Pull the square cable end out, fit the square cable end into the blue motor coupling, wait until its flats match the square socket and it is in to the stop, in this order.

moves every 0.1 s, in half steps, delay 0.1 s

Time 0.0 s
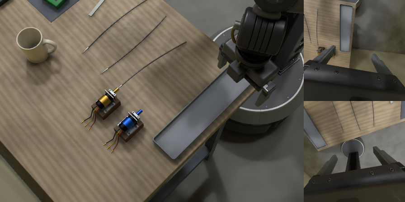C568 R516730440500600500437500577110e475658486 L541712344500600500563500423110e603644350

hold
L496502502500504500500
L491506505498512501492e496496506
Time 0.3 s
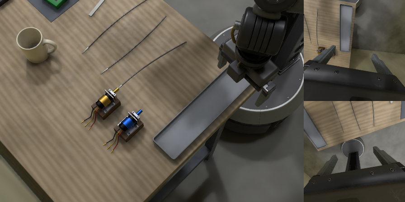C568 R516730440500600500437500577110e475658486 L541712344500600500563500422110e603644350

L479514511497526504500e493490513
L466524517494540505490e488488517
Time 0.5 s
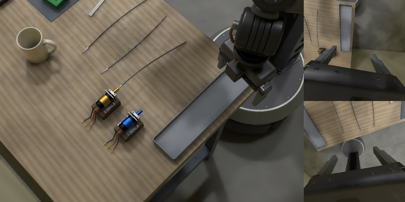C568 R515730439500600500437500577110e475658486 L539713345499600499557500418102e603643351

L455532523492554506500e479496515
L446538525490564507492e470506511
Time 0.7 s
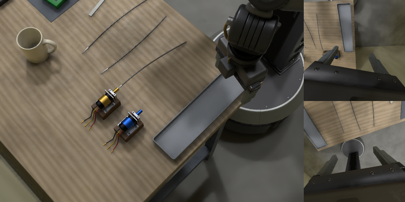C568 R516730440500600500437500577110e475658486 L535716347497600497541498409095e601642353

L439542526489572505500e462512510
L439544526488572504492e459512512
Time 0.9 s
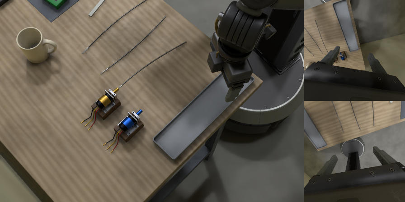C568 R516730440500600500437500577110e475658486 L529721350494600494517496402086e597643354

L442544527487572505500e458512514
L442546527487572505492e458512514
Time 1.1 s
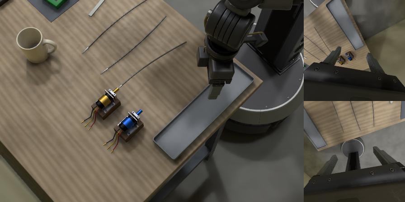C568 R515730440500600500437500577110e475658486 L523725353491599492492491401078e592644356

L442546527484572504500
L443546524483570502491
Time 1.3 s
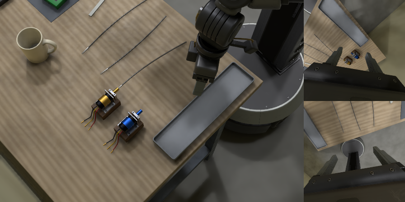C568 R516730440500600500437500577110e475658486 L517730356488599489468486406070e588646358

L443546524480570501500
L442548523480570501492e451530514
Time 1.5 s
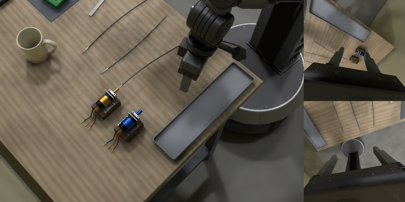C568 R515730440500600500437500577110e475658486 L512734358485598487446480418061e583647360

L442550523479570499500e451534514
L444550522479570497492e451534518
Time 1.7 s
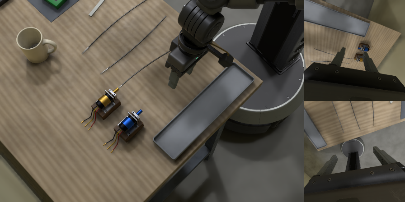C568 R515730440500600500437500577110e475658486 L506740361481597484428475436053e578651362

L447550520478570496500e452534520
L447552520476570497492e453542513
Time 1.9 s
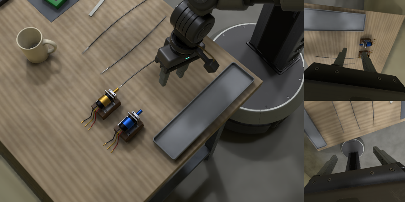C568 R515730440500600500437500577110e475659486 L500745363478596481414472458045e572654364

L449554519475568495500e452542515
L448556517475568495500e453546517
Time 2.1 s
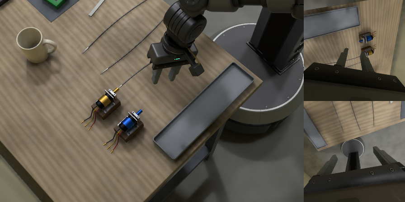C568 R515730440500600500437500577110e475658486 L495750365475595479406471482037e568659366

L451558514474568493500e455546518
L453560513471568492500e458554514
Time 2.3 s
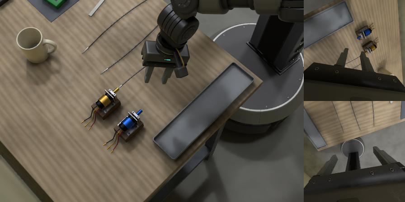C568 R515730440500600500437500577110e475659486 L490756366472593477404473507037e563664368

L456562511469566491500e459558512
L461566506469566491500e463562507
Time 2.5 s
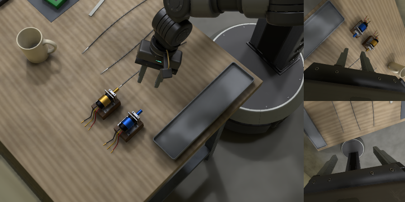C568 R515730440500600500437500577110e475658486 L485763368469592474408478532037e559670369

L467562501470560490500e470558504
L474558497473554491500e477558498
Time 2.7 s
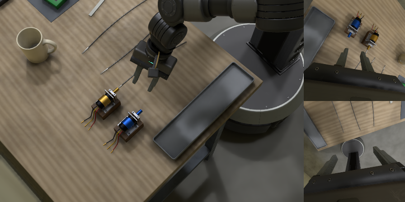C568 R515730440500600500437500577110e475658486 L482769368466590472417486553037e555676370

L484546495479542493500e486548494
L491532496484528495500e494536492
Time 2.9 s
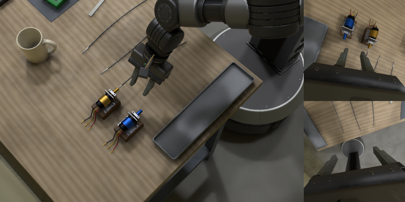C568 R515730440500600500437500577110e475658486 L480774368464588470426493567037e554681369

L496516497492514497500
hold
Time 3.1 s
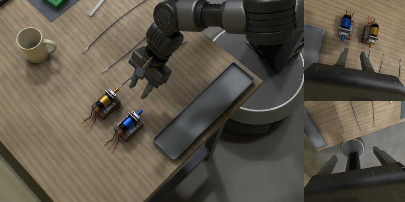C568 R515730440500600500437500577110e475658486 L479776367463588469430496571037e553683369

hold
hold
hold
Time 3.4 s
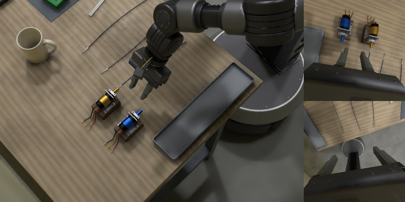C568 R515730440500600500437500577110e475658486 L479776367463588469430496572037e553684369

L497498504
L493498508e496508502
L484496517e492516506
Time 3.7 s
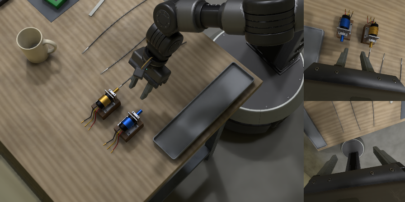C568 R515730440500600500437500577110e475658486 L478776368463588469430496572037e553684369

L479496524e487520513
L471496531e481522525
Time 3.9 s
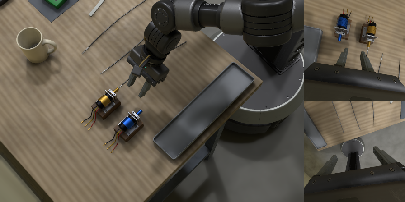C568 R515730440500600500437500578110e475658486 L476776370463588469430496572037e552686370

L467500532500498500497e479530529
L466510526
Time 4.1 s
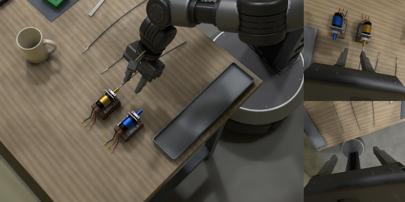C568 R515730440500600500437500577110e475659486 L473776374464588469430496571037e549689373

L465522515
L472530503499500503485e483540520
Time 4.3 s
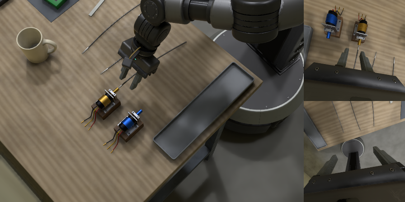C568 R515730440500600500437500577110e475658486 L470778376464588469430496571034e547692377

L480532497501500502480e490542507
L489524492e496530500
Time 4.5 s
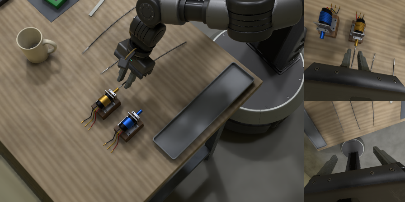C568 R515730440500600500437500577110e475659486 L467781375464588469429496571014e546697378

L495514494e497518499
L498506496498498501500
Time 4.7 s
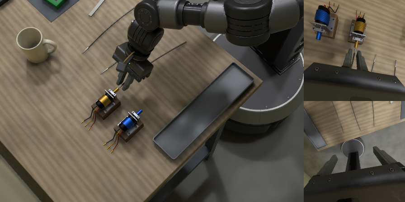C568 R515730439500600500437500577110e475658486 L467783375463588469430495571014e546699378

hold
L500500500500500500500
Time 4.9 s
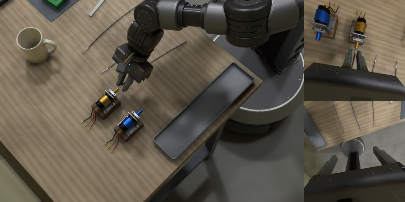C568 R515730440500600500437500577110e475658486 L467783374464588468429496570014e545699378

L500500500500500500486
hold
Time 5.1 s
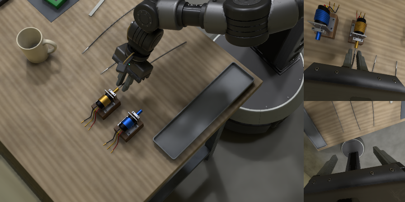C568 R515730440500600500437500577110e475658486 L467783374464588469429496570014e546699378

hold
hold
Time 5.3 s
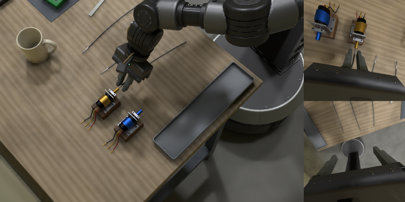C568 R515730440500600500437500577110e475658486 L467783374464588468429496570014e545699379

hold
hold
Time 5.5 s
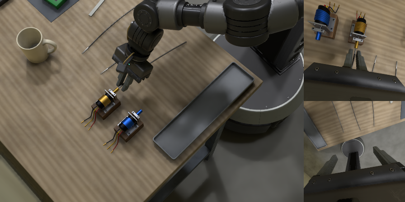C568 R515730440500600500437500577110e475658486 L466783374464588468429496570003e545699379

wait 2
L504500503
L504500504
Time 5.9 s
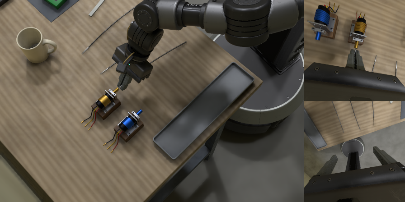C568 R515730440500600500437500577110e475658486 L466783374463588468429496570003e545699378

L509500509
L513498512
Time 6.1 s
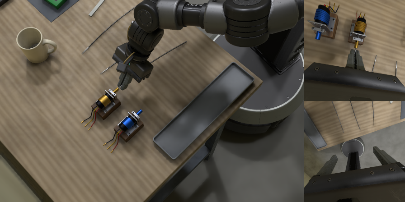C568 R515730440500600500437500577110e475658486 L467783375463587468429496570003e546699378

L517498516
L517498516
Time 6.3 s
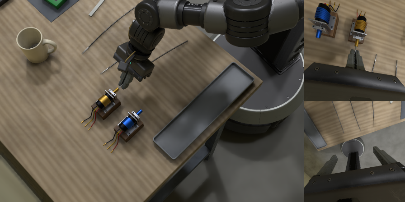C568 R515730440500600500437500577110e475658486 L468783376463588468429496570003e546698377

L516498510504500503500
L514500502507500505500
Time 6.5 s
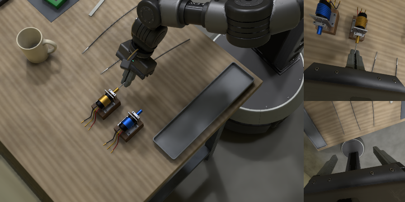C568 R515730440500600500437500577110e475658486 L470783378463588468429495570003e547698376

L524500490512500510500
L535500480517500516500
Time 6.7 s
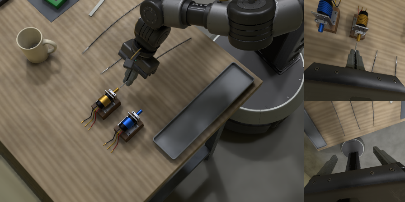C568 R515730440500600500437500577110e475658486 L471783378461588471429492570003e549697371

L544500471522500522500
L547500465526502525500
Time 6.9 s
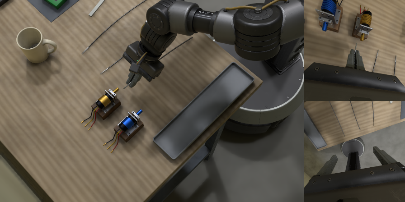C568 R515730440500600500437500577110e475658486 L475783375456587476430483569003e555697360

L546498459526502525500
L544498458526500525500
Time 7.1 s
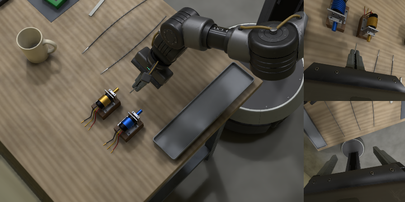C568 R515730440500600500437500577110e475658486 L480783372448584484432471567003e564699348

L538500460523500524500e594528415
L531500464520500521500e583526433
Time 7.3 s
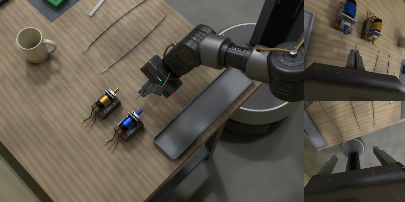C568 R515730440500600500437500577110e475658486 L484783367442581491435460564003e574702339

L520498472514500515500
L508498480509500509500
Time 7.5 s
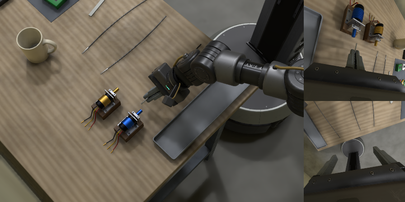C568 R516730440500600500437500577110e475659486 L487783364436577496438451561003e580704334

L499498489504502504500
L495500494
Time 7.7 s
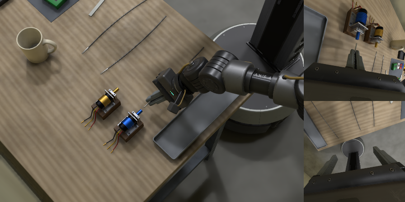C568 R516730439500600500437500577110e475658486 L487782362434575498439448560003e582705333

L494500496
L496500497
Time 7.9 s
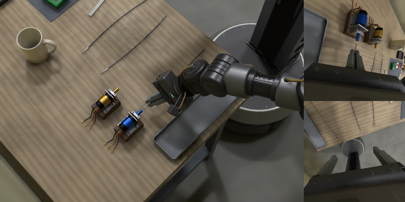C568 R515730440500600500437500577110e475658486 L487782361434575499440447560003e582705333

L499500498
hold
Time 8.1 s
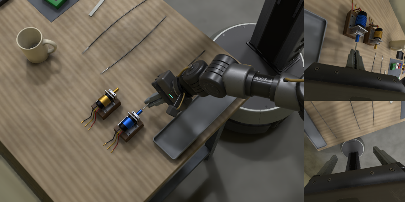C568 R515730440500600500437500577110e475658486 L486782361434575499440447560003e582705333

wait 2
L500502500500498500500
L499502498
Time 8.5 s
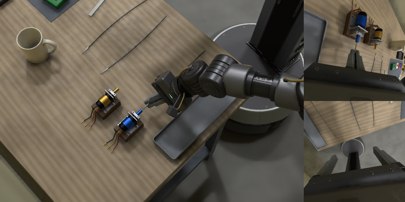C568 R515730440500600500437500577110e475658486 L486782361434575499439447560003e582705333

L498500496
L496500497
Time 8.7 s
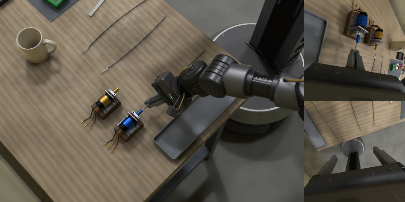C568 R515730440500600500437500577110e475658486 L486783361434575499439447559003e582705333

L496500497
L496500497
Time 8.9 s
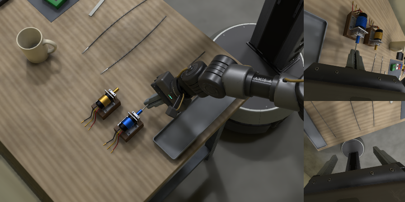C568 R515730440500600500437500577110e475658486 L486783360434575499439447560003e582705333

L498498496
L497500495
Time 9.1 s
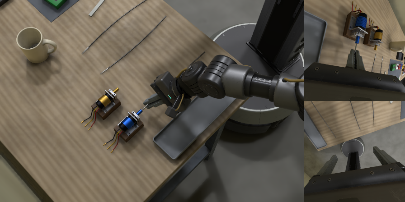C568 R516730440500600500437500577110e475658486 L486783360434575499439447560003e582705333

L495500494
L494500492
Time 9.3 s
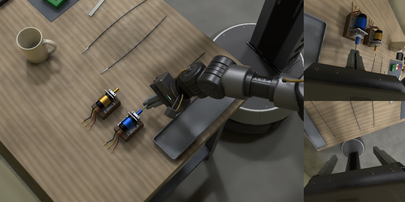C568 R515730440500600500437500577110e475658486 L485783360434575499439447560003e582705333

L493500490
L493500490
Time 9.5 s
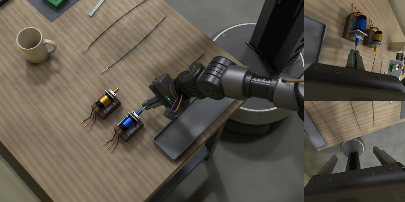C568 R515730440500600500437500577110e475658486 L484783359434575499439447560003e582706333

L494500492
L494500492
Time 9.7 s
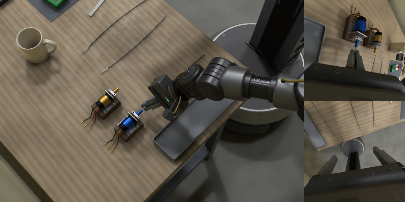C568 R516730440500600500437500577110e475658486 L484783358434575499439447560003e581706333

L495500494
L496500496
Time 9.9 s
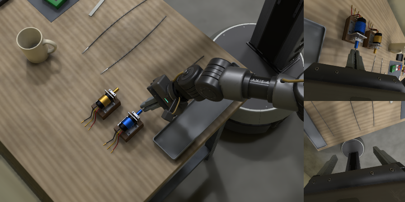C568 R516730440500600500437500577110e475658486 L483783358434575499439447560003e581706333

hold
L497500495
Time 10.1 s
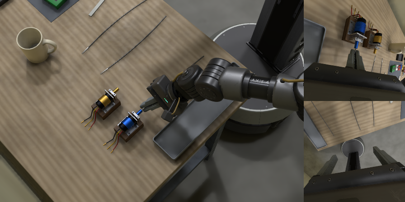C568 R516730440500600500437500577110e475658486 L483783358434575499439447560003e581706334

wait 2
L498500496
L499500498498498501519
hold
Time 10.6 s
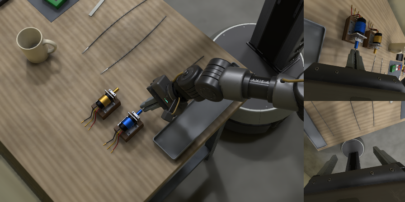C568 R516730440500600500437500577110e475658486 L483783358434575499439447560003e581706334

hold
hold
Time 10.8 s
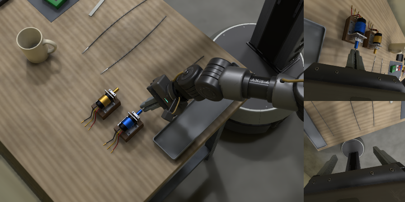C568 R515730440500600500437500577110e475658486 L483783358434575498439448560016e581706334

hold
hold
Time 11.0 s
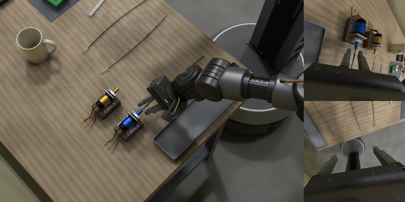C568 R515730440500600500437500577110e475658486 L483783357434575498439448560022e581706334

L503498501500500500506
L509492500
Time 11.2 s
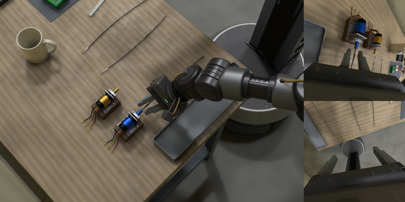C568 R515730440500600500437500577110e475658486 L483783358434575498439448560028e581706334

L519480502500500500507
L537460506
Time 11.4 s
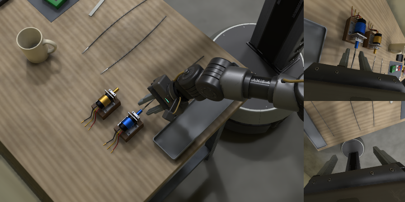C568 R515730440500600500437500577110e475658486 L485781358434575498439448560035e582704333

L554444509500500500505e544452480
L564436510
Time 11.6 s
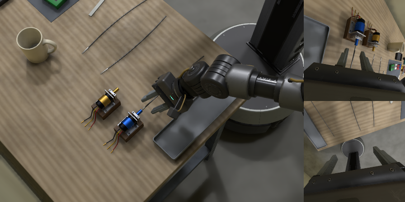C568 R515730440500600500437500577110e475659486 L490776358434575498439448560040e586700331

L564440515
L549454513
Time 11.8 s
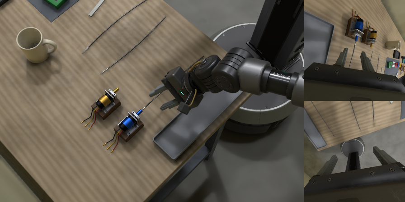C568 R516730440500600500437500577110e475659486 L496769360434575498439448560040e591695329

L531472509
L516488505
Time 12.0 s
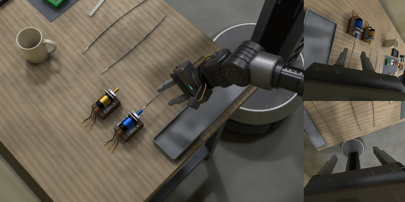C568 R516730440500600500437500577110e475659486 L500766361434575498439448560040e594693328

hold
hold
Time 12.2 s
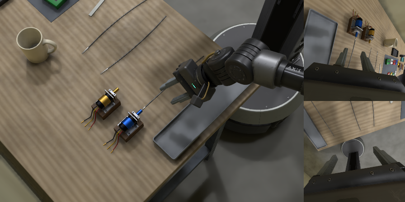C568 R515730440500600500437500578110e475659486 L501766361434575498439448560040e595692328

hold
hold
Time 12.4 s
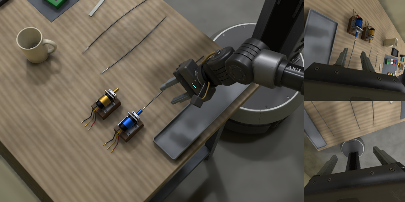C568 R515730440500600500437500577110e475659486 L501766361434575498439448560040e595692328

hold
hold
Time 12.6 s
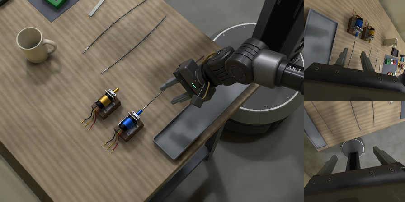C568 R515730440500600500437500577110e475659486 L501766361434575498439448560040e595692328

hold
L500500500
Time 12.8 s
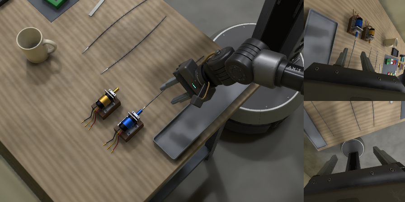C568 R515730440500600500437500577110e475659486 L501766361434575498439448560040e595692328

hold
hold
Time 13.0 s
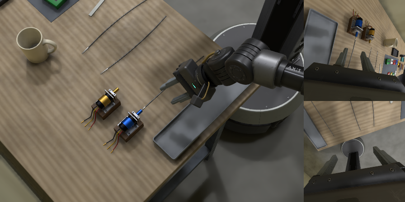C568 R515730440500600500437500577110e475659486 L501766361434575498439448560040e595692328

hold
hold
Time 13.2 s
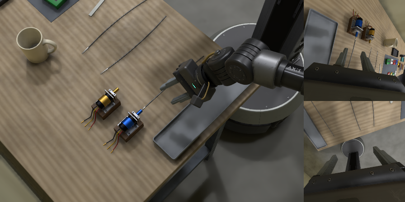C568 R515730440500600500437500577110e475659486 L501766361434575498439448560040e595692328

hold
hold
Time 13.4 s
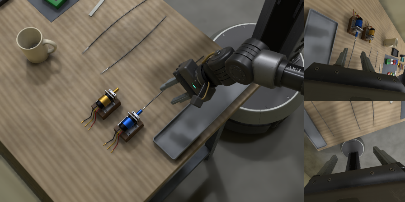C568 R515730440500600500437500577110e475659486 L501766361434575498439448560040e595692328

hold
hold
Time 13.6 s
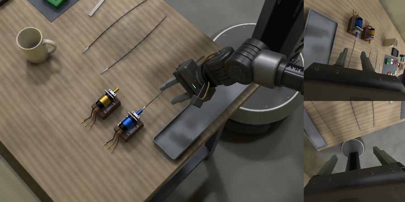C568 R515730440500600500437500577110e475659486 L501766361434575498439448560040e595692328

done
